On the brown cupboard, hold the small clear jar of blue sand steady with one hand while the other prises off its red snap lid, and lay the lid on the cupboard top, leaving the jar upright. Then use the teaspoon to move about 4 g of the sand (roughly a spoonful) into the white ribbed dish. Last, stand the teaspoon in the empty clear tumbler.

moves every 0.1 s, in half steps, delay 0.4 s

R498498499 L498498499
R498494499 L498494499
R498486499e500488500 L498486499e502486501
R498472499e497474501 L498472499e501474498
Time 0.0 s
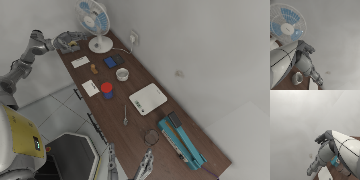C558 R501619268516498599599497484104t509490633i525612635m507613635r489613631e470692174 L426634409592497460461506408104t509510633i525388635m507387635r489387631e309698408

R496458498e497462501 L497458497e501460498
R496450498e502452501 L497450497e501452503
R499440497e509440499 L498440499e505444509
R499446497e507446499 L498446499e504450506
R498454499e502454501 L498454499e501456503
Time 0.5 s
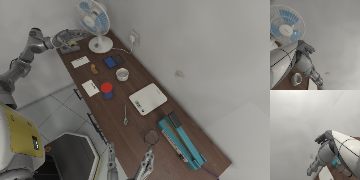C558 R501616268516498599599497484104t509490633i525612635m507613635r489613631e470689174 L427631409592497461461506408104t509510633i525388635m507387635r489387631e309695408

R498458499e500460500 L498456499e500458500
R498456499e500458500 L498454499e502458501
R496456498e499458502 L498456499e503458499
R496454498e501458503 L498456499e501458498
R498454499e499456502 L496454498e500456500
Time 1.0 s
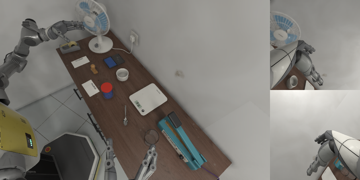C558 R501602268516498599599497484104t509490633i525612635m507613635r489613631e471676173 L426616409592497461461506408104t509510633i525388635m507387635r489387631e309683409

R498456499e500458500 L497456497e500458500
R499458497e498460499 L499458497e500460500
R497458497e497462501 L498460499e501460498
R498464499e495468502 L498464499e498464495
R498476499e492480503 L498476499e496474494
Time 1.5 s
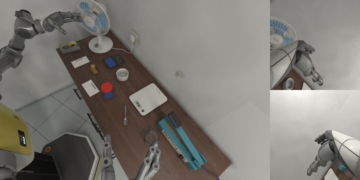C558 R501590268516498599599497484104t509490633i525612635m507613635r489613631e471664174 L426605409592497460461506408104t509510633i525388635m507387635r489387631e309671409

hold
hold
hold
hold
L496496498
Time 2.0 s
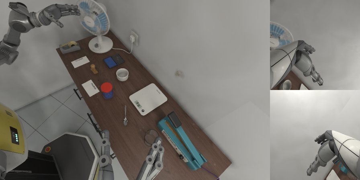C558 R501582268516498599599497484104t509490633i525612635m507613635r489613631e470655174 L426597409592497460461506408104t509510633i525388635m507387635r489387631e309661408

hold
Lr500503500
Lr499526500
Li501500500r499558481
Lr500562454
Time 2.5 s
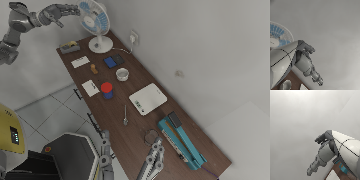C558 R501582268516498599599497484104t509490633i525612635m507613635r489613631e470655174 L426597409592497461461506408104t509510633i525388635m507387635r489387631e309661408

R496498498 Lr501538446
Lr502512464
Lr501502487
Lr501500494
R498500499t500502501i500498501m500498500r500498500 L499498497t500498501i500502501m500502500
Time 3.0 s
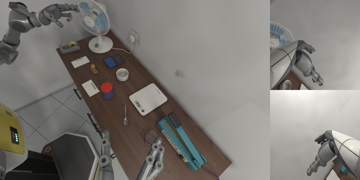C558 R501582268516498599599497484104t509490633i525612635m507613635r489613631e470655174 L426597409592497460461506408104t509510633i526388635m507387635r488453599e309661408

R496510505500498500500t500505501i500497501r500497500 L500494494503500503500
R495524513498496499500t500521504i499488503m500493501 L505492489504500510500r500500499
R491546527496492498500t500501500i500500499m500498500 L514496477506500518500
R488564539494488500500t499495499i500502499 L522508468510500523500
R486578550494486500500 L529526462512498529500
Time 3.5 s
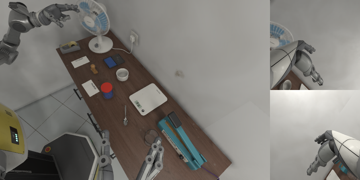C558 R501582268516498599599497484104t509491633i525611635m507612635r489612631e470655174 L427597409592497460461506408104t509509633i526389635m506388635r490456572e309661408

R483586558494484500500m500501500 L530542458514498534500
R481588561494484500500i500501500 L531552456513498536500
R480588563492484499500 L530558458515500537500
R482588566491484501500 L529560462515500537500
R482588564491484501500 L526560463514500534500
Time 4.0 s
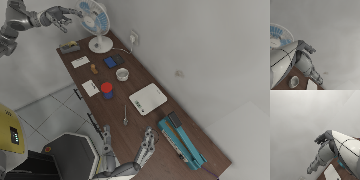C558 R499596277508502600600496492099t509493634i525609636m507609635r489610631e464665177 L431599403591515461460505408101t509508634i526391636m506389635r490457572e311650415

R482588564492484499500 L528560464514498534500e572468525
R482588564492484499500 L528560464515498537500e587476525
R482586566491484501500 L529560462515500537500e596482518
R482586566491484501500 L530562465513500536500
R481586568492484499500 L530562465513500536500
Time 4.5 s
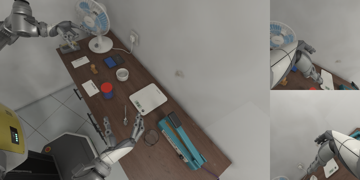C558 R493622296493509599600495508101t509492634i525610635m507610636r489610631e455678183 L440618392580550467460504409101t509508634i526391636m506389635r490457572e321636424

R479586567492484499500 L529564466513500536500
R481586568492484499500 L530566465515500537500
R481586568491484501500 L531566467515498537500e603490491
R481586568491484501500 L531566467514498534500e599470486
R480582570490484498500 L530566469514500534500e590458487
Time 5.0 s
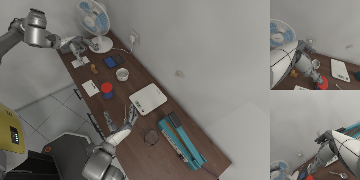C558 R487645314478515596597495523101t509492634i525610635m507610636r489610631e451684188 L447636383560576475459503409101t509508634i526391636m506389635r490457572e345632427

R480582570490484498500 L529566471514500534500e590456481
R479584571492484499500 L530568474513498536500e592458475
R479582571492484499500 L532570474513498536500e593460469
R479578571492486499500 L531570478514500534500e585466466
R480566565492488499500 L526560485512500529500e573470465
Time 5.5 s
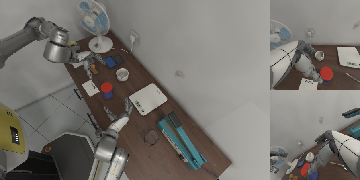C558 R482667332465522591593497537101t509492634i525610635m507610636r489610631e455687196 L455655376533593487459502409101t509508634i526391636m506389635r490457572e371627425

R481552553492490499500 L519548491510500523500e559476468
R486532535494492500500 L511530494507500516500e540484476
R492516520 L506516496503500508500e520490489
Re504500512 L501506498e509492495
hold
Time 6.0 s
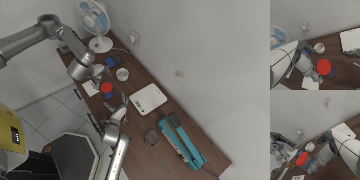C558 R476687350453527584587499549101t509492634i525610635m507610636r489610631e464686209 L462673371505600499460501408101t509508634i526391636m506389635r490457572e394617417

hold
hold
hold
hold
R496496500
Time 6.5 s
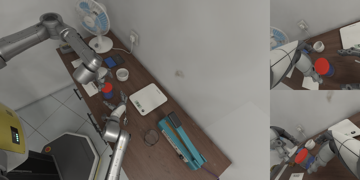C558 R474691353451529582586500551101t509492634i525610635m507610636r489610631e467686214 L463677371499600501460500408101t509508634i526391636m506389635r490457572e400614413

L496496500
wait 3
R493504506t500502500i500498500m500498500r500498500 L498504499t500498500m500502500
R488512514t501504500i500495500m500495500r500495500 L499512497t501495500i500501499m500505500e505492498
R478520528t501504500 L496522498e509486493
R471526540t500505501m500499500r500495500 L498528499t501496500i500502499m500505500
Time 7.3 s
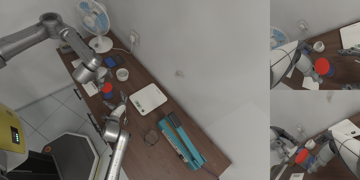C558 R474691354451529582586500551101t509492634i525610635m507610636r489610631e466686214 L463677371499600501460500408101t509508634i526391636m506389635r490457572e399614414

R467530549t500522501i500489501m500494500r500495500 L498534499t501495500i500502498m500505500
R465526553t500501500i500498500m500497500r500498500 L496536500t501495500i500503498m500505500
R468522547t500498499i500497500m500495500r500496500 L496532498t500499500i500495498m500501500
R472516541t499495498i500499499m500495500r500495500 L496530498t501486501i500499501m500508500r500500498
R482510527t500500499r500495500 L499522497t500499500i500501500m500501500r500500499
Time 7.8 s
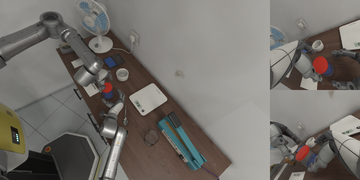C558 R470696360451529582586500551090t510498635i525605636m506605636r489604631e463690219 L463682371499600501460500408089t510502634i525397638m506395635r490457572e400613413

R489504515t500503500i500497500m500495500r500495500 L498512499i500503500m500501500
R493500506t501505500i500495500m500495500r500495500 L498504499i500500499r500500501
Ri500495500m500495500r500495500 Li500501499
R498498499i500496500m500495500r500495500
Rt500498500i500495500m500495500r500495500 Lt500497500i500499500m500501500
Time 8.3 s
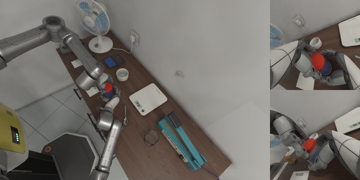C558 R463700371451529582586500551078t511503634i525598635m506597635r489597631e457695230 L462690371499600501460500408077t511493634i525398637m506402635r490457571e401618412

Ri500495500m500495500r499500500 Lt501483500i500506501m500509499r500500498
Ri500495500m500501500r500501500 Lt500499500i500502500m500501500r499500500
Ri500495500 Lt500500499i500503500m500502500
Rt501515500i500493500m500495499r500498500 Li500502499r500500501
Rt502535496i499484498m500488498r500496500 Lt500501500i500503500m501500500
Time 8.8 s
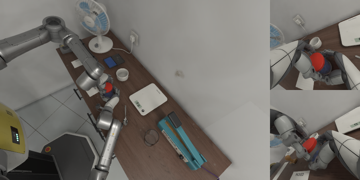C558 R463701371451529582586500551069t511506634i525591635m506591636r489591631e456696231 L462690371499600501460500408081t511497634i525399635m506401635r490457571e401618412

Rt504551489i498474495m500484497r500493500 Li500504499
Rt504550488i498472494r500493499 Li501505500
Rt505551487i498469493m500481496r500492499 Li500505500
Rt504551487 Lt501481499i500508500m499509499r500500499
Rt504551487 Lt503462494i499517499m499518497r500500497
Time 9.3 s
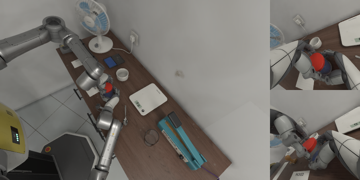C558 R463701371451529582586500551065t511507634i525588636m506589635r489590631e456696231 L462690371499600501460500408072t512493633i525404635m507405635r489457571e401618412

Rt505551486m499482496 Lt505450487i498525497m499524495
Rt504551486 Lt504452487i498526497r500500497
Rt504551486 Lt505450485i498530495m500526494r500500497
Rt504551487 Lt505450485r500500497
Rt504551487 Lt505450485r500500497
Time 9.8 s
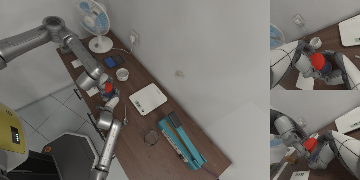C558 R463701371451529582586500551063t512508634i525587636m507588635r489589631e456696231 L462690371499600501460500408065t512489634i526407635m506408635r489456569e401618412

Rt504551486 Lt505450484r500499497
Rt504551486 Lt505450484m499525494r500499497
Rt504551486 Lt505450484r500499497
Rt504551486 Lt505450484
Rt504551487 Lt505450485r500499498
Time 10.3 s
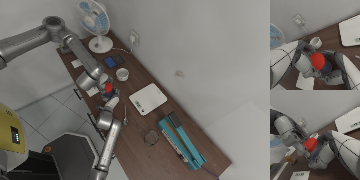C558 R463701371452529583586500551063t512508634i525587636m507588635r489590631e456696231 L462690371499600501461500408064t512488634i527408635m507408635r489456565e401618412

Rt504551487 L499498497499500502500t505450485
Rt504551487 L501496498t504450485r500498499
Rt504551486 L500494500497500501500t504450485
Rt504551487 L498488499495502502500t504450484i496529495
Rt504551487 L498484499492502503500t504450484
Rt504551486 L500480500492500503500t504450485m500525494
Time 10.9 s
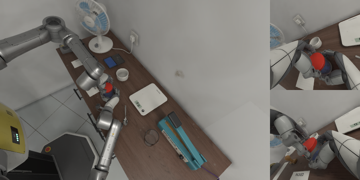C558 R463701371451529582586500551063t512508634i525587636m507588635r489590631e456696231 L462690371499600501461500408064t512488634i527408635m506409635r489455561e401618412

Rt506555484i498467492m500478496 L498480499495500502500t504450485
Rt506555484 L498478499t504450485
Rt506555484m499478495 L498476499503500499500t504450485
Rt506555483i497466491 L498474499508500497500t504450485
Rt506555483m499478494 L497478497509500495500t504450485
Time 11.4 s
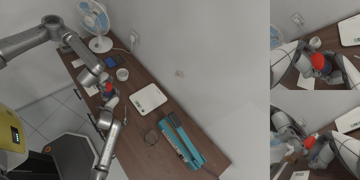C558 R463701371451529582586500551063t512508634i525587636m507588635r488589631e456696231 L462688371496600496460495408064t512488634i526408635m506408635r489453560e399617413

Rt506555483 L497484497506500496500t504450485
Rt506555483 L499492497504500500500t504450485
Rt506556483 Lt504450485
Rt506556483 Lt504450485
Rt506556483 Lt504450485
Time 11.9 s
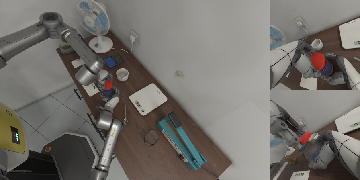C558 R463701371451529582586500551063t512508634i526586636m507588636r489589631e456696231 L462682371498600499460498408064t512488634i526408635m507408635r489453560e400613413

Rt506556483 Lt503450485
Rt506556483 L494498504t502456489i498525497m500522496
Rt506556483 L489496515500502500500t501460491i498522498m500519497
Rt506556483 L481498535500506500500t501464493i498521498m500518497
Rt506556483 L471502560500510500500t500466494i498520498m500517497
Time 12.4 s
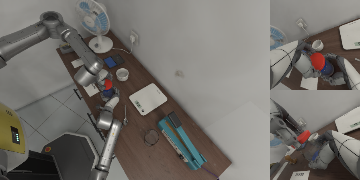C558 R463701371451529582586500551063t512508634i526586636m507588636r489589631e456696231 L463681371498600501460500408064t512488634i526408635m507408635r489453560e401612413

Rt506556483 L464512578500510500500t500468494i498519498m500516497
Rt506556483 L459526585499512497500t500468494i498518498m500514497
Rt506556483 L461546579499514497500t500469495i498517499
Rt506556483 L467566569500516500500t500470495
Rt506556483 L475580550502514501500t500471496m500513498
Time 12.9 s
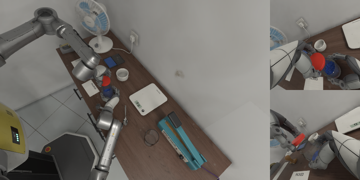C558 R463701371451529582586500551063t512508634i526586636m507588636r489589631e456696231 L458682380498600501456500410065t512489634i526408635m507409635r489453560e393611417

Rt506556483 L485586531500512500500t500471496
Rt506556483 L491578516501510498500t499485499i499508500m500507499
Rt506556483 L495562507501508498500t500499500i500499500m500499500
Rt506556483 L497540501t500499500
Rt506556483 L499522497t500499500i500499500m500499500
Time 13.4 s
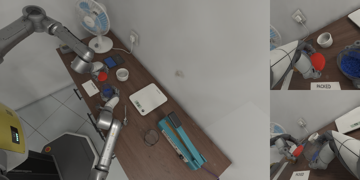C558 R463701371451529582586500551063t512508634i526586636m507588636r489589631e456696231 L450698398498600501445500417065t512490634i526409636m507409635r489453560e374614426

Rt506556483 L500508496t500500499i500499500m500499500
Rt506556483 Lt500501500i500499500m500499500
Rt506556483 L499500497t499504500i500495500m500495500
Rt506556483 Lt499508500i499492500m500492500r500502505
Rt506556483 Lt499508500i499490500m500489500
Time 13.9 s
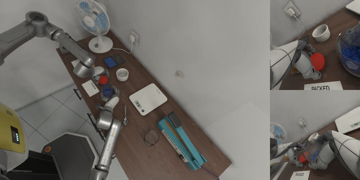C558 R463701372451529582586500551063t512508634i526586636m507588636r489589631e456696231 L449711400499600501441500419069t512492634i526407636m507407635r489453560e372621426

Rt506556483 Lt499507500i499491500m500487500r500501506
Rt506556483 L501496498i500495500m499489500r500501506
Rt506556483 L501494498i500499500m499492500r500501505
Rt506556483 L499486497i500502500m500499500r500501504
Rt506556483 L498474499m500505500r500501502
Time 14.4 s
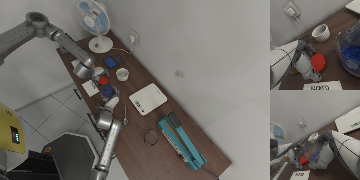C558 R463701371451529582586500551063t512508634i526586636m507588636r489589631e456696231 L449711400499600501441500419087t510500634i526396636m507397635r489455565e372622426

Rt506556483 L498464499m500506500
Rt506556483 L499462497m500505500
Rt506556483 L499468497
Rt506556483 L499480497
Rt506556483
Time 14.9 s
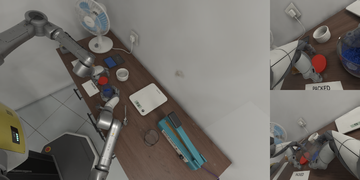C558 R463701371451529582586500551063t512508634i526586636m507588636r489589631e456696231 L449707400499600501441500419093t510503634i525395636m507392635r489457571e371620426

Rt506556483
Rt506556483
Rt506556483
Rt506556483
Rt506556483
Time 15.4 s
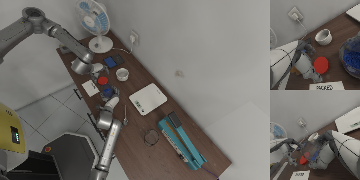C558 R463701371451529582586500551063t512508634i526586636m507588636r489589631e456696231 L449702400499600501441500419092t510503634i525395636m507395635r489457571e371616426

Rt506556483
Rt506556483 L500496496
Rt506556483
Rt506556483
Rt506556483
Rt506556483
Rt506556483
Rt506556483 Li499499500m500507499
Rt506556483 Lt500503500i496496500m499529492
Rt506556483 Lt499505500i493494499m499551469
Rt506556483 Lt499506499i492495498m500546452
Rt506556483 Li495497499m501526460
Rt506556483 Lm501507480
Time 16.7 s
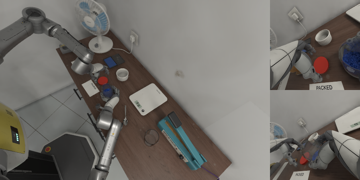C558 R463701371451529582586500551063t512508634i526586636m507588636r489589631e456696231 L449702399499600501441500419091t510503634i525395636m507397635r489457571e371616426

Rt506556483 Lt500501500m501502492
Rt506556483 Lm500500495
Rt506556483
Rt506556483
R500492496t506556483 L502494496500502500500t501494501i500507501
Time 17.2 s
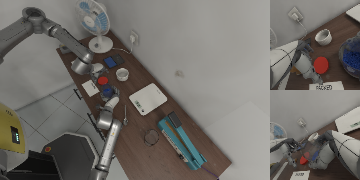C558 R463701371451529582586500551063t512508634i526586636m507588636r489589631e456696231 L449702399499600501441500419073t509510633i516387634m506453585r489457571e371616426

R501482492t506556483 L503488493500504500500t502491501i500511501
R502462484500502500500t506556483 L509478484500510500500t502489501i500512501
R504442469500506500500t506556483 L518470471498516499500t502490500i500510500
R509428452500508500500t506556483e463516478 L531466456496522498500t502490499i500510497
R517424433500510500500t506556483e470510464 L541468443496526498500t502491495i500511493
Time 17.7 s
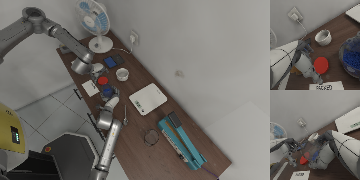C558 R463700371451529582586500551063t512508634i526586636m507588636r489589631e456696231 L450702399499600501441500419071t509509633i516390635m506453581r489457571e371616426

R523428419503510499500t506556483 L546476435496528498500t502491492i499510490
R525436409503510499500t506556483 L550484430497528497500t502491490i500509491
R525444402500510500500t506556483 L551492428497528497500t502491492i500509495
R525450398500510500500t506556483 L551496428496528498500t502490496i501510498
R526454396502510501500t506556483e493480417 L550500430496528498500t501492499i501511500
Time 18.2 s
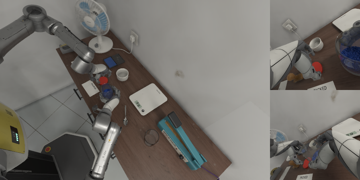C558 R466684360457529585589500545063t512508634i526586636m507588636r489589631e449698226 L457694389500600499427499431041t512489631i517412630m506453581r489457571e375613425

R526458396502510501500t506556483e492476414 L550502430497528497500i501505500
R526462396500510500500t506556483e492468410 L548506431497528497500t501496500i501505500
R526464394500510500500t506556483e491458406 L548508431495528496500
R528466395500510500500t506556483e488452402 L550512432495528496500t501496500i500503500
R528470395503510499500t506556483e483444400 L549516434495528496500t501495500
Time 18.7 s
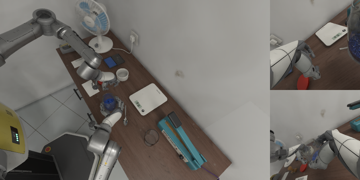C558 R474671334465529589593500536063t512508634i526586636m507588636r489589631e446695206 L471693371500600496412498452019t515476623i517427624m506453580r489457571e388614420

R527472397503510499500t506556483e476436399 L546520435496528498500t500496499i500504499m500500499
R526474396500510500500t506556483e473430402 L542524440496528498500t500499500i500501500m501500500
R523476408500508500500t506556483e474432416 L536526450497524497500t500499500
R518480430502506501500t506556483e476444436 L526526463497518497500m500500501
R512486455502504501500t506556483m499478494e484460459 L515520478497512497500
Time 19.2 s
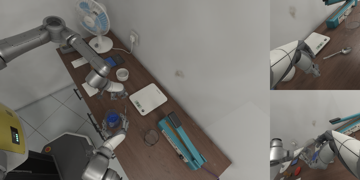C558 R481664310473529592596500528063t512508634i526586636m507588636r489589631e442685181 L483696355501600493404499473013t516470622i518430624m506453580r489457571e401618412

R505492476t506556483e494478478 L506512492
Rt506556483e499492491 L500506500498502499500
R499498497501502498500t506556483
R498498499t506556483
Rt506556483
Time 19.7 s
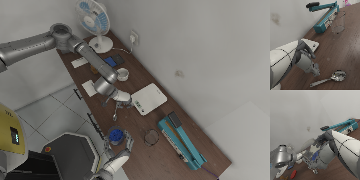C558 R487659289479529593598500522063t512508634i526586636m507588636r489589631e436669162 L492703342500600491400499493010t517468622i518431624m507453580r489457571e409623404

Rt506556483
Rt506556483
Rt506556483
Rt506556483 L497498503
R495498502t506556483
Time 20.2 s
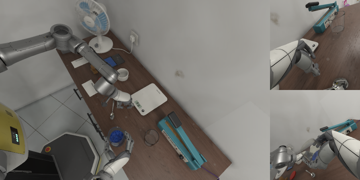C558 R487659287480529594598500521062t512508634i526586636m507588636r489589631e435668161 L493704342500600490400500494010t517468622i518431624m507454580r489457571e409624404

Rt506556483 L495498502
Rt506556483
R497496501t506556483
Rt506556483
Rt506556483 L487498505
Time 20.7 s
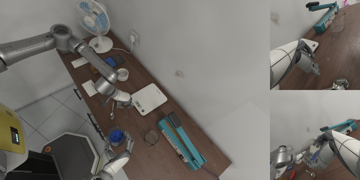C558 R487659288480529594598500521062t512508634i526586636m507588636r489589631e435669161 L493704343500600490400500494010t517468622i518431624m507454580r489457571e409624404

Rt506556483 L473498513501502498500
Rt506556483 L449498524501504498500
Rt506556483 L431500532500504500500
Rt506556483 L425500536499504502500
Rt506556483 L430500534499504502500
Rt506556483 L447500524500504500500
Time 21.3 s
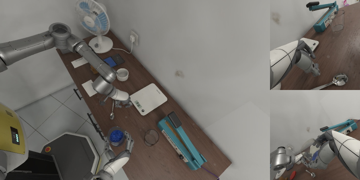C558 R487659288480529594598500521062t512508634i526586636m507588636r489589631e435669161 L489704344501600491400500495010t517468622i518431624m507453580r489457571e407623406

Rt506556483 L469500513
Rt506556483
R498498499t506556483
Rt506556483 L497498501
Rt506556483
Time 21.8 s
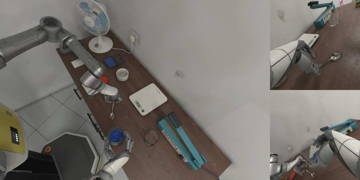C558 R487659288480529594598500521062t512508634i526586636m507588636r489589631e435669161 L473704352501600491400501498010t517468622i518431624m507453580r489457571e393622416

Rt506556483
Rt506556483 L497504501
Rt506556483 L497514501
Rt506556483 L497528501
Rt506556483 L497536501
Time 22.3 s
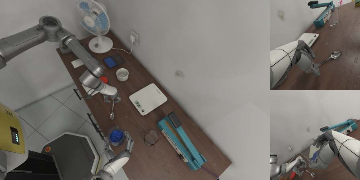C558 R487659288480529594598500521062t512508634i526586636m507588636r489589631e435669161 L472704352500600491400500498010t517468622i518431624m507453580r489457571e392621417

Rt506556483 L496536498
Rt506556483 L497530501
Rt506556483 L496520500
Rt506556483 L497510501
Rt506556483
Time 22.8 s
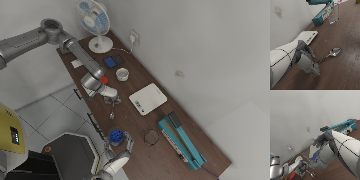C558 R487659288480529594598500521062t512508634i526586636m507588636r489589631e435669161 L472711353500600491400500498010t517468622i518431624m507453580r489457571e392625416

Rt506556483
Rt506556483 Lt500499500i500500501
Rt506556483 Lt501495500i500504501
Rt506556483
Rt506556483 Lt501495500i500505500
Rt506556483 Lt501495500i501505500
Rt506556483 Lt501495500i501505500
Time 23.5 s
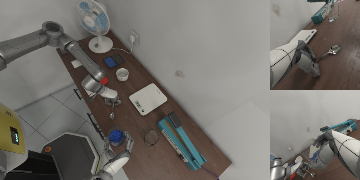C558 R487659288480529594598500521062t512508634i526586636m507588636r489589631e435669161 L472714353501600491400500498009t517468622i518432623m507454580r489457571e392628416

Rt506556483 Lt501495500
Rt506556483 Lt501495500i500504501
Rt506556483 Lt500498499i500501499
Rt506556483 Lt500496498i500504498m500499498r500500498
Rt506556483 L496504500t501495498i501506498m500500497
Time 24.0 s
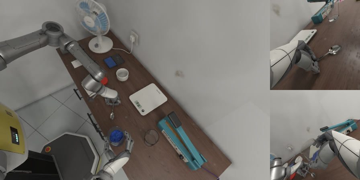C558 R487659288480529594598500521062t512508634i526586636m507588636r489589631e435669161 L473714353501600491400501498000t518461622i519437623m507454580r489457571e392628416

Rt506556483 Lt500495499m500500497r500500497
Rt506556483 Lt500495499m500500497r500499498
Rt506556483 Lr500499498
Rt506556483 Lt500495498
Rt506556483
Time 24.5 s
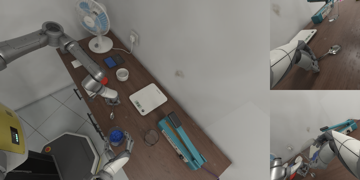C558 R487659288480529594598500521062t512508634i526586636m507588636r489589631e435669161 L472714353501600491400500498000t518458622i519440623m507453578r489457569e392628416

Rt506556483
Rt506556483
Rt506556483
Rt506556483
Rt506556483
Rt506556483 L496500500
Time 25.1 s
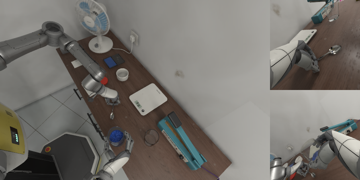C558 R487659288480529594598500521062t512508634i526586636m507588636r489589631e435669161 L472714353501600491400500498000t518458622i520440623m507453576r489456567e392628416

Rt506556483 L496494500
Rt506556483 L496486498
Rt506556483 L498476499
Rt506556483 L497470501
Rt506556483 L497470501
Rt506556483 L497478501
Rt506556483 L498486499
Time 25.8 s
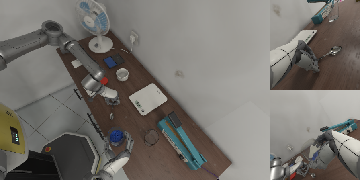C558 R487659288480529594598500521062t512508634i526586636m507588636r489589631e435669161 L472712353500600491400500498000t518458622i520440623m507453576r489456567e392627416

Rt506556483
Rt506556483
Rt506556483
Rt506556483
R497496501t506556483
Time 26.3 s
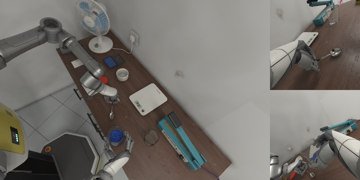C558 R487659288480529594598500521062t512508634i526586636m507588636r489589631e435669161 L472707353500600491400500498000t518458622i520441623m507453576r489456567e392623417

R500492506497498497500t506556483 L497492501499496502500
R504486517494498493500t506556483 L497484501499492502500
R512482535491496485500t506556483 L498470506498484504500
R518480555488492478500t506556483 L499458508498476506500
R528488574484490472500t506556483 L500448515500470506500
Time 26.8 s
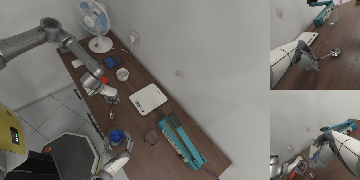C558 R487659288480529594598500521062t512508634i526586636m507588636r489589631e435669161 L472707353500600491400500498000t518458622i520441623m507453576r489456567e392623417

R534500585481490468500t506556483 L502444520501466509500
R534510592479490467500t506556483 L501444524501464509500t500494498
R532516591479490467500t506556483 L502444527499464508500i500505498m500500499r500500499
R532520591480490466500t506556483 L502446533499464508500t501493498i501506497
R532524591480490466500t506556483 L504448538499464508500t501494498i501505497m500500499r500500499
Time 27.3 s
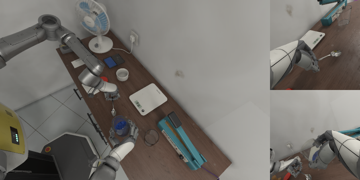C558 R491656299480540589596487527062t512508634i526586636m507588636r489589631e450671170 L472699354498599489402496481000t518457622i520441623m507453576r489456567e393619417

R532526591480492466500t506556483 L503452540501464509500
R532528591480492466500t506556483e554498589 L505454541501464509500
R530530590480490466500t506556483e550496590 L506458544501464509500
R531532588479490467500t506556483e546490588 L508460549499464508500
R531532588479490467500t506556483 L507464551499464508500
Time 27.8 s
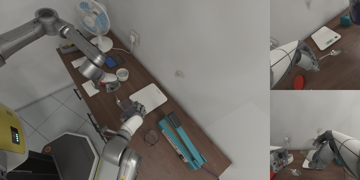C558 R502663325488562577584465541063t512508634i526586636m507588636r489589631e472671192 L474684363494599487416488448000t519456622i520441624m507453575r489456566e394611417

R528532589480490466500t506556483 L509466551499464508500
R528534589480490466500t506556483 L511472552501464509500
R529534588480490466500t506556483 L513480553501464509500
R529534588481490466500t506556483 L516492550501464509500
R528534585481490468500t506556483 L519504544499464508500
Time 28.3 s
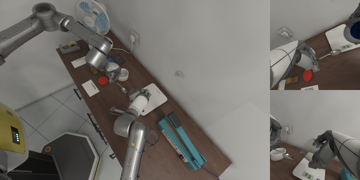C558 R512672348502577564567451556063t512508634i526586636m507588636r489589631e485668214 L476674375491598484438482423000t519456622i520441624m507453574r489456566e395604416

R524530573484492472500t506556483 L517514533500470506500
R518524557488492478500t506556483e506484565 L513518521500476504500
R508514534491496485500t506556483 L507514509501486503500
R502506516495498491500t506556483 L504508502502492501500
R498502504t506556483 L501502498
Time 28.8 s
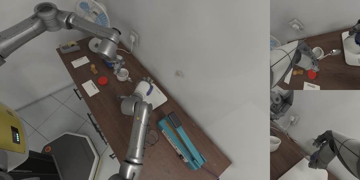C558 R521682370520584551546446570062t512508634i526586636m508588636r489589631e492662237 L480672388489597479468477408000t519456622i520441624m507453574r489456566e399603414

Rt506556483
Rt506556483
Rt506556483
Rt506556483
Rt506556483
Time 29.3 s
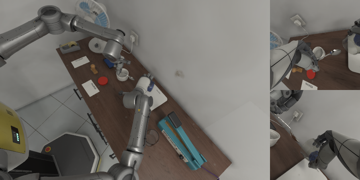C558 R523685377527584547539446575062t512508634i526586636m508588636r489589631e493659246 L482675390489597479478477405000t519456622i520441624m507453574r489456566e403605411

Rt506556483
R497496497t506556483 L497496497
Rt506556483
Rt506556483 L499498497
Rt506556483
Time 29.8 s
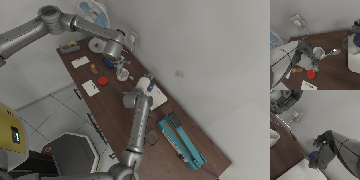C558 R523685377527584547539446575062t512508634i526586636m508588636r489589631e493659246 L483675390489597479477477405000t519456622i520441624m507453574r489456566e403605411

Rt506556483
Rt506556483
Rt506556483
Rt506556483
Rt506556483
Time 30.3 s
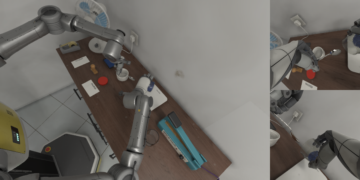C558 R523685376527584547539446575062t512508634i526586636m508588636r489589631e493659246 L483675390489597479477477405000t519456622i520441624m507453574r489456566e403605411

Rt506556483 L509500495504504500500
Rt506556483 L524504488512508498500
Rt506556483 L543510481519510497500
Rt506556483 L555514477524514495500
Rt506556483 L556514475520512493500
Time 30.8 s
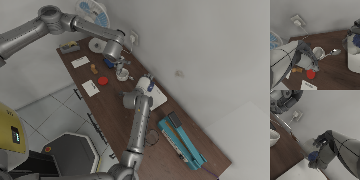C558 R523685376527584547539446575062t512508634i526586636m508588636r489589631e493659246 L483675390489597479477477405000t519456622i520441624m507453574r489456566e403605411

Rt506556483 L550514479515508495500
Rt506556483 L543516485507504494500
Rt506556483 L538518487
Rt506556483 L531516489499502493500
Rt506556483 L526512489
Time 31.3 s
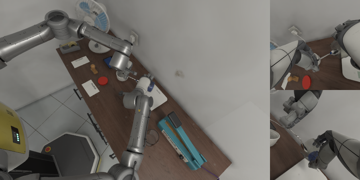C558 R524685376527584547539446575062t512508634i526586636m508588636r489589631e493659246 L495678386491599495468493406000t519456622i520441624m507453574r489456566e414605402

Rt506556483 L518508492499500493500
Rt506556483 L508504497499500491500
Rt506556483 L496500500500502489500
Rt506556483 L488496504502502486500
Rt506556483 L481496505501502483500
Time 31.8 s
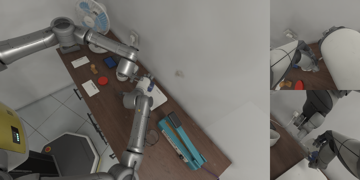C558 R524685376527584547539446575062t512508634i526586636m508588636r489589631e493659246 L505683383494600497466495406000t519456622i520441624m507453574r489456566e420608395

Rt506556483 L479496504501502481500e473508530
Rt506556483 L479494504500502478500e468510530
Rt506556483e500496504 L479496504500502478500
Rt506556483 L474500506498502480500
Rt506556483 L468508509496500479500
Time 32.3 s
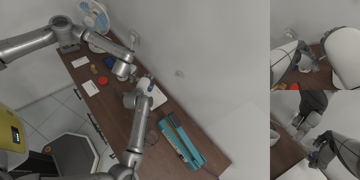C558 R523685376527584547539446575062t512508634i526586636m508588636r489589631e493659246 L504683383506600497464500407000t519456622i520441624m507453574r489456566e417609399

Rt506556483 L465500512496500479500
Rt506556483 L456502512494500482500
Rt506556483 L452500513495500487500
Rt506556483 L451498514496500490500
Rt506556483 L453498513497500492500
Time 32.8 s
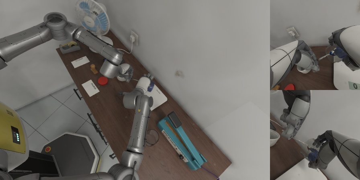C558 R524685376527584547539446575062t512508634i526586636m508588636r489589631e493659246 L500683385524597496463505407000t519456622i520441624m507453574r489456566e407611408

Rt506556483 L459498511498500495500
Rt506556483 L474496506499500497500
Rt506556483 L488498502
Rt506556483
Rt506556483 L498498499500500500500
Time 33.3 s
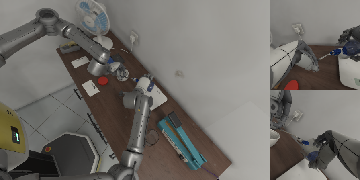C558 R523685376527584547539446575062t512508634i526586636m508588636r489589631e493659246 L488684388535593492464506407000t519456622i520441624m507453574r489456566e394612417

Rt506556483
Rt506556483
Rt506556483
Rt506556483
Rt506556483
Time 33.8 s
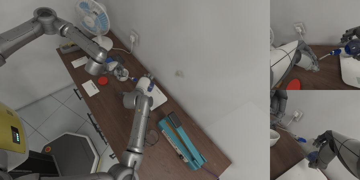C558 R524685376527584547539446575062t512508634i526586636m508588636r489589631e493659246 L485683389536593492464506407000t519456622i520441624m507453574r489456566e391611419

Rt506556483
Rt506556483
R500496496502500501500t506556483 L496498500
R502496494503502503500t506556483 L494498504
R504496491505504509500t506556483 L490498509500502500500
R503498488509504515500t506556483 L485498515500504500500
R501498481512506522500t506556483 L480500522502506501500
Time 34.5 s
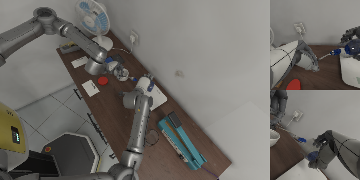C558 R523685376527584547539446575062t512508634i526586636m508588636r489589631e493659246 L485683390536593492464506407000t519456622i520441624m507453574r489456566e391611419

R498498478515508526500t506556483 L478500528502508501500
R491500475516510528500t506556483 L477502536502508501500
R485502472518510531500t506556483 L476504538499510502500
R481504473519510534500t506556483 L475506539499510502500e463486515
R478504474519510532500t506556483 L475506539502508501500e468488510
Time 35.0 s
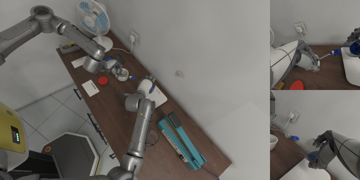C558 R524685374518583553549446569062t512508634i526586636m508588636r489589631e493661243 L482684393536593491461507408000t519456622i520441624m507453574r489456566e387610421

R475504477519510532500t506556483 L478506538502508501500e467496512
R474504479519510534500t506556483 L478508538501510503500
R474506479519510534500t506556483 L479510541501510503500
R472506478519510532500t506556483 L480510539502508501500
R472506478519510532500t506556483 L478512537500508500500
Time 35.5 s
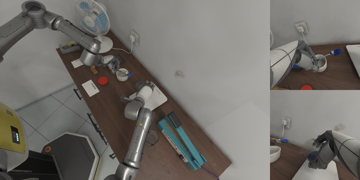C558 R520686368502577564567452556062t512508634i526586636m508588636r489589631e487669236 L477685403534593489454507411000t519456622i520441624m507453574r489456566e377607425

R472506480519510534500t506556483 L480512537500508500500
R472506480519510534500t506556483 L481514535502510501500
R471506482519510532500t506556483e449542492 L481516535502510501500
R472506480519510532500t506556483e447540493 L484520534501508503500
R471508482518510531500t506556483e448536496 L485520531501508503500
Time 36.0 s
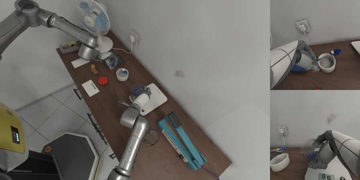C558 R513687363485561578586469541062t512508634i526586636m508588636r489589631e477680230 L471689414531594487446506416000t519456622i520441624m507453574r489456566e368607428

R473506482516508528500t506556483e454530496 L490520524502508501500
R478506485513506525500t506556483 L492518518500506500500
R483504489511506520500t506556483 L495516513500504500500
R486502492507504514500t506556483 L495512507500504500500
R489500495506502507500t506556483 L497506503
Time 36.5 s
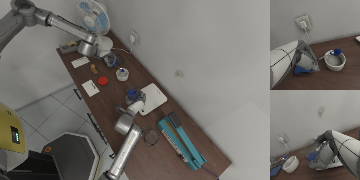C558 R506689359478544587595488530062t512508634i526586636m508588636r489589631e463691227 L467694422528595486440506420000t519456622i520441624m507453574r489456566e362607429

R495498496t506556483 L498502499
Rt506556483
R499496497499500502500t506556483
Rt506556483
Rt506556483
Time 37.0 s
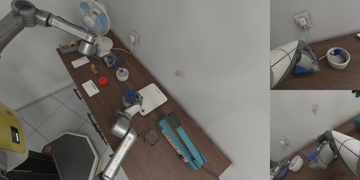C558 R501690357476532592597501525062t512508634i526586636m508588636r489589631e455695226 L466698426528595485436506423000t519456622i520441624m507453574r489456566e361609429

Rt506556483
Rt506556483
Rt506556483
Rt506556483
Rt506556483
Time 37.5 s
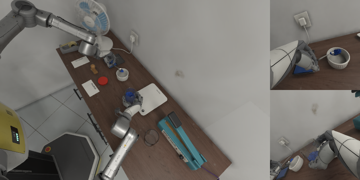C558 R501689356476532592597501525062t512508634i526586636m508588636r489589631e455696226 L466698426528595485437506423000t519456622i520441624m507453574r489456566e361609429

Rt506556483 L499496497502500501500
Rt506556483 L501492498507502505500
Rt506556483 L501488498511502509500
Rt506556483 L503482497518504514500
Rt506556483 L506476496525504519500
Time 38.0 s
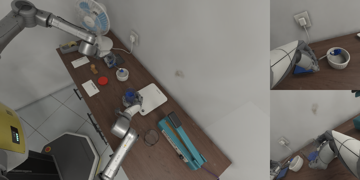C558 R501689356476532592597501525062t512508634i526586636m508588636r489589631e455696226 L466698426528595485437506423000t519456622i520441624m507453574r489456566e361609429

Rt506556483 L507472494529504525500
Rt506556483 L508472492531506526500
Rt506556483 L511472489531506526500
R499498497t506556483 L512474487531504526500
Rt506556483 L514476486533504524500
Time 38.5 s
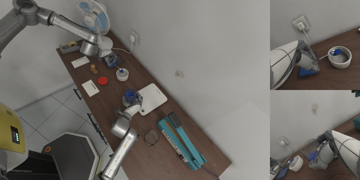C558 R501689356476532592597501525062t512508634i526586636m508588636r489589631e455696226 L466694427516599499434510426000t519456622i520441624m507453574r489456566e366605428

Rt506556483 L515478485533506524500
Rt506556483 L516478483531506526500
Rt506556483 L516482483531504526500
Rt506556483 L517484479531504526500
Rt506556483 L518486477531506526500
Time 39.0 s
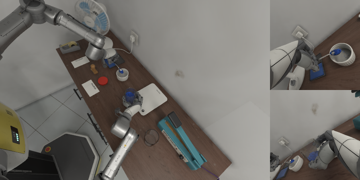C558 R501690356476532592597501525062t512508634i526586636m508588636r489589631e455696226 L469688425494596526427514433000t519456622i520441624m507453574r489456566e380599423

Rt506556483 L518488477531506526500
Rt506556483 L520490478531506524500
Rt506556483 L519494475531504524500
Rt506556483 L519494475529504523500
Rt506556483 L515496480523504518500
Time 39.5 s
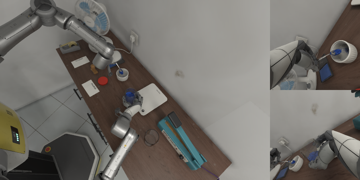C558 R502690356476532592597501525062t512508634i526586636m508588636r489589631e455696226 L472684422477584549422514439000t519456622i520441624m507453574r489456566e398596414

Rt506556483 L508496486515504511500
Rt506556483 L501498492508502506500
Rt506556483
Rt506556483 L497500501
Rt506556483
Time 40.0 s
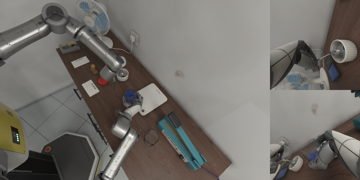C558 R502690356476532592597502525062t512508634i526586636m508588636r489589631e455696226 L477682417464562570416511447000t519456622i520441624m507453574r489456566e414597402

Rt506556483
Rt506556483
Rt506556483 L498496499
Rt506556483 L498490499
Rt506556483 L498482499
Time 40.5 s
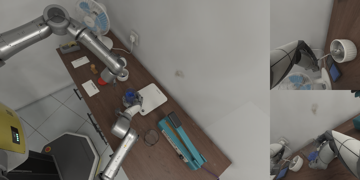C558 R502690356476532592597502525062t512508634i526586636m508588636r489589631e455696226 L478682417463559572416511447000t519456622i520441624m507453574r489456566e416598400

R496496500t506556483 L498468499500502500500
R493496501t506556483 L499452497500506500500
R488498504t506556483 L503434493500512500500
R481498505t506556483 L507424483500518500500
R475498507501498498500t506556483 L515418469499526502500
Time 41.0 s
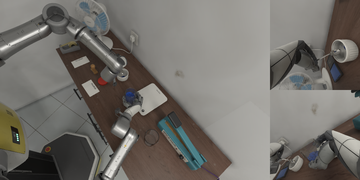C558 R502690356476532592597501525062t512508634i526586636m508588636r489589631e455696226 L478680417463559572416511447000t519456622i520441624m507453574r489456566e415596400

R472498510t506556483 L520420456499532502500
R470500509500496500500t506556483 L529430440499534502500
R468500510t506556483 L533442429499534502500
R469498511t506556483 L537452420499534502500
R469498511500498500500t506556483 L539462416499534502500
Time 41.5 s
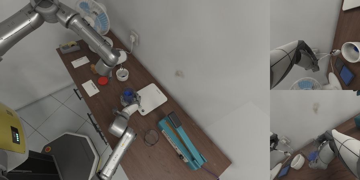C558 R498690358475532591597501526062t512508634i526586636m508588636r489589631e453697227 L481662412475559577408511462000t519456622i520441624m507453574r489456566e411583401

R470500509500496500500t506556483 L540472413499534502500
R470500509t506556483 L541478411500534500500
R470500509500498500500t506556483 L540484408500534500500
R469500511500498500500t506556483 L540486408497536501500
R469498511500496500500t506556483 L543492407497536501500
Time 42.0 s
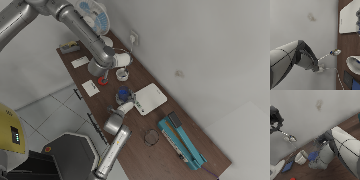C558 R490690361473532591596501528062t512508634i526586636m508588636r489589631e449699230 L492649393499559581401509492000t519456622i520441624m507453574r489456566e410572397

R469498511t506556483 L543496407499534502500
R470500509500498500500t506556483 L543498405499534502500
R470502509500498500500t506556483 L543500405500536500500
R468500510t506556483 L541504405498536499500e525520476
R468500510500498500500t506556483 L541506405497536501500
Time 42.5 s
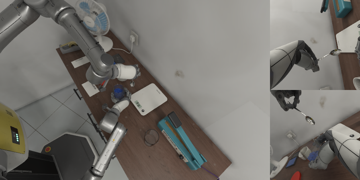C558 R483690363471532590595501530062t512508634i526586636m508588636r489589631e445700232 L503646371521560577402507520000t519456622i520441624m507453574r489456566e416569389

R469502511500496500500t506556483e482506512 L543510407497536501500
R469502511t506556483e485504511 L543512405498536499500
R469502511500498500500t506556483e485504511 L541516405498536499500
R470502509500498500500t506556483 L540520404499536502500
R470504509t506556483 L541526405499536502500
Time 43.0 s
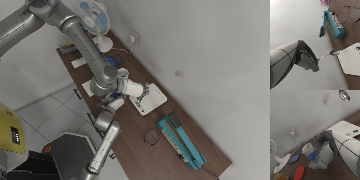C558 R475691366469532590595501532062t512508634i526586636m508588636r489589631e440702234 L517647343544561566415506552000t519456622i520440624m507453574r489456566e423571380

R470504509500496500500t506556483 L541530406497536501500e531522441
R472506510t506556483 L537536416497534501500e528518436
R477508510t506556483 L530538426498530499500
R482508508t506556483 L522536446498524499500
R487506505500498500500t506556483 L513528469498518499500
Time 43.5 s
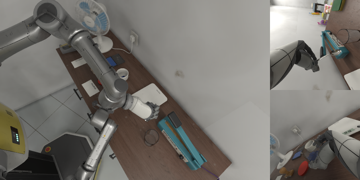C558 R468693369468532589594501534062t512508634i526586636m508588636r489589631e435704236 L530653317562562549435505576000t519456622i520440624m507453574r489456566e431577368

R490502503t506556483 L505514487498510499500
Rt506556483 L500506496
Rt506556483
Rt506556483
Rt506556483
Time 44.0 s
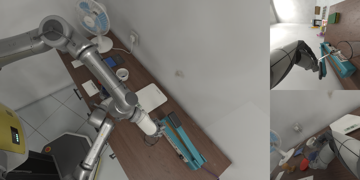C558 R463695371466532588593502536062t512508634i526586636m508588636r489589631e432705237 L537662301570562534453505588000t519456622i520440624m507453574r489456566e437582356

Rt506556483 L497498501
Rt506556483
Rt506556483
R497498501t506556483 L495498502
Rt506556483
Rt506556483
R497498501t506556483
Rt506556483
Rt506556483
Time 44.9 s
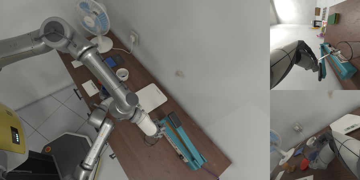C558 R463695371466532588593502536062t512508634i526586636m508588636r489589631e433704237 L537663301571562533454505588000t519456622i520440624m507453574r489456566e437584356

R497500501t506556483 L497504501
R497504501t506556483 L497516501
R497510501t506556483 L497536501
R498514499t506556483 L497556501
R498518499t506556483 L497568501
R498520499t506554485i496468492m499481495 L497570501
R498518499t502527497i498484498m499490498r500497500 L497560501
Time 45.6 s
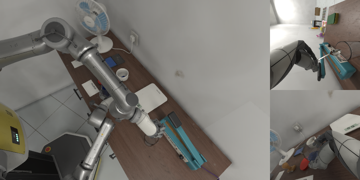C558 R463696371466532588593501536062t512508634i526586636m508588636r489589631e433704237 L537664301571562533454505588000t519456622i520440624m507453574r489456566e437585356

R497510501t500499500i501500500m500499500r500501500 L496548500
R496504500i501500500m500501500 L496530500
Ri500501500r500501500 L496518500t500495498i500505498m500500501r500500501
Rt500501500i500501500m500501500r500501500 L497508501t500498498i500503498
Rt500500499i500501500m500501500r500502500 Lt499506499i499495499m500500502r500501503
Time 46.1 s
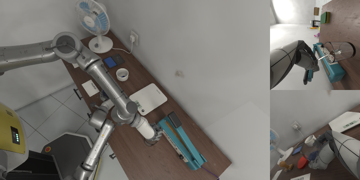C558 R463700371466531588593502536063t512508634i525586636m507588636r489589631e433704235 L538681302571562533453505588000t519456622i520440624m507453574r489456566e439600357

Rt500497500i500505500m500505500r500505500 Lt498514500i499488500m500500502r500501504
Ri499508500m500508500r500508500 Lt497515501i498486501m500500502r500501504
Rt499496500i499510499m499509499r500510500 Lm500500502
Rt499496500i499510499m499509499r500511500 Lm500500503r500500501
Rt499494501i499510500m499510500r500511500
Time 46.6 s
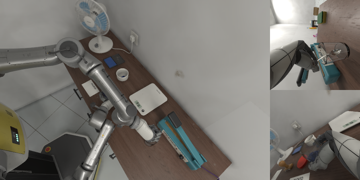C558 R463701371466532588593501536068t511505633i526588636m507590636r489591631e433704235 L537686302571562533454505588000t518457622i519441623m507453575r489456567e439605357

Rt499492500i499510500m500510500r500511500
Rt499494500m500507500
Ri500503500r500503500
Rm500501500r500499500
Rr500498500
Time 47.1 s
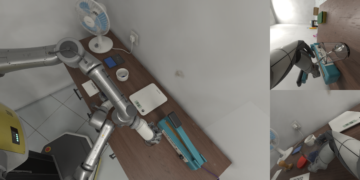C558 R463701371466532588593502536085t510500633i525601635m507602635r489604631e433704235 L538686302571562533454505588016t516472623i517426624m507453579r489457571e439605357

R498498499r500498500
hold
R503494488r500499500 L494492500
R509488473 L492484499
R515478452 L491472496
R521470433 L487462495
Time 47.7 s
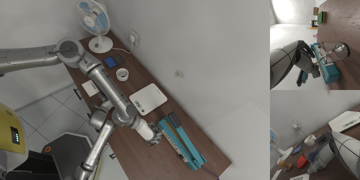C558 R463701371466532588593502536102t509492634i525610635m507610635r489611631e433704235 L538686302571562533454505588016t516472623i517426624m507453580r489457571e439605357

R525466419 L485456494
R522464416e522484427 L483456493
R511466427 L483452493t500503500i500497500
R499472444 L481448494t499507500i499494500
R491482464 L476440490t498509501i499491501
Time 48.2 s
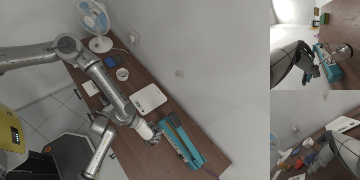C558 R467697359466532588593502535101t509492634i525610635m507610635r489610631e436703227 L536680301571562533454505588016t516472623i517426624m507453580r489457571e439601358

R489492485 L471432486t498511504i499490504
R491496496 L474438485t498509505i500491505
L479454487
L488472493t499503502
hold
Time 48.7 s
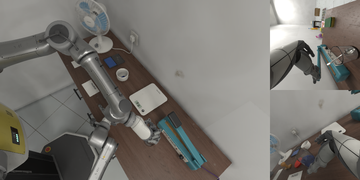C558 R469690344466532588593502535101t509492634i525610635m507610635r489610631e438700212 L532669299571562533454505588025t515478623i517420624m507453580r489457571e437589359

L496496500t500500501
Lt500500499
Lt500500499
R497498501
hold
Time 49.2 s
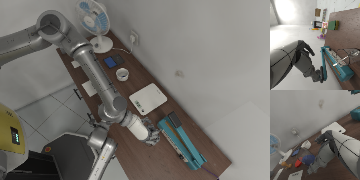C558 R468690344466532588593502536101t509492634i525610635m507610635r489610631e437700211 L528658296571562533454505588039t513487628i516411629m507453580r489457571e435580359

hold
hold
hold
hold
hold
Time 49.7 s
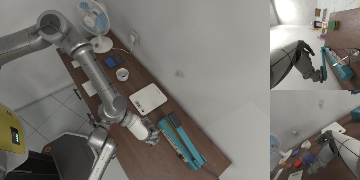C558 R469690344466532588593502536101t509492634i525610635m507610635r489610631e437700211 L528658296571562533454505588039t513487628i516411629m507453580r489457571e435580359

hold
hold
hold
hold
hold
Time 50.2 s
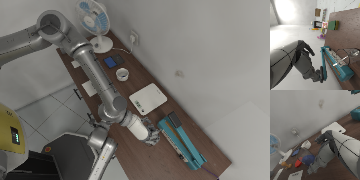C558 R469690344466532588593502536101t509492634i525610635m507610635r489610631e437700211 L528658296571562533454505588039t513487628i516411629m507453580r489457571e435580359

done
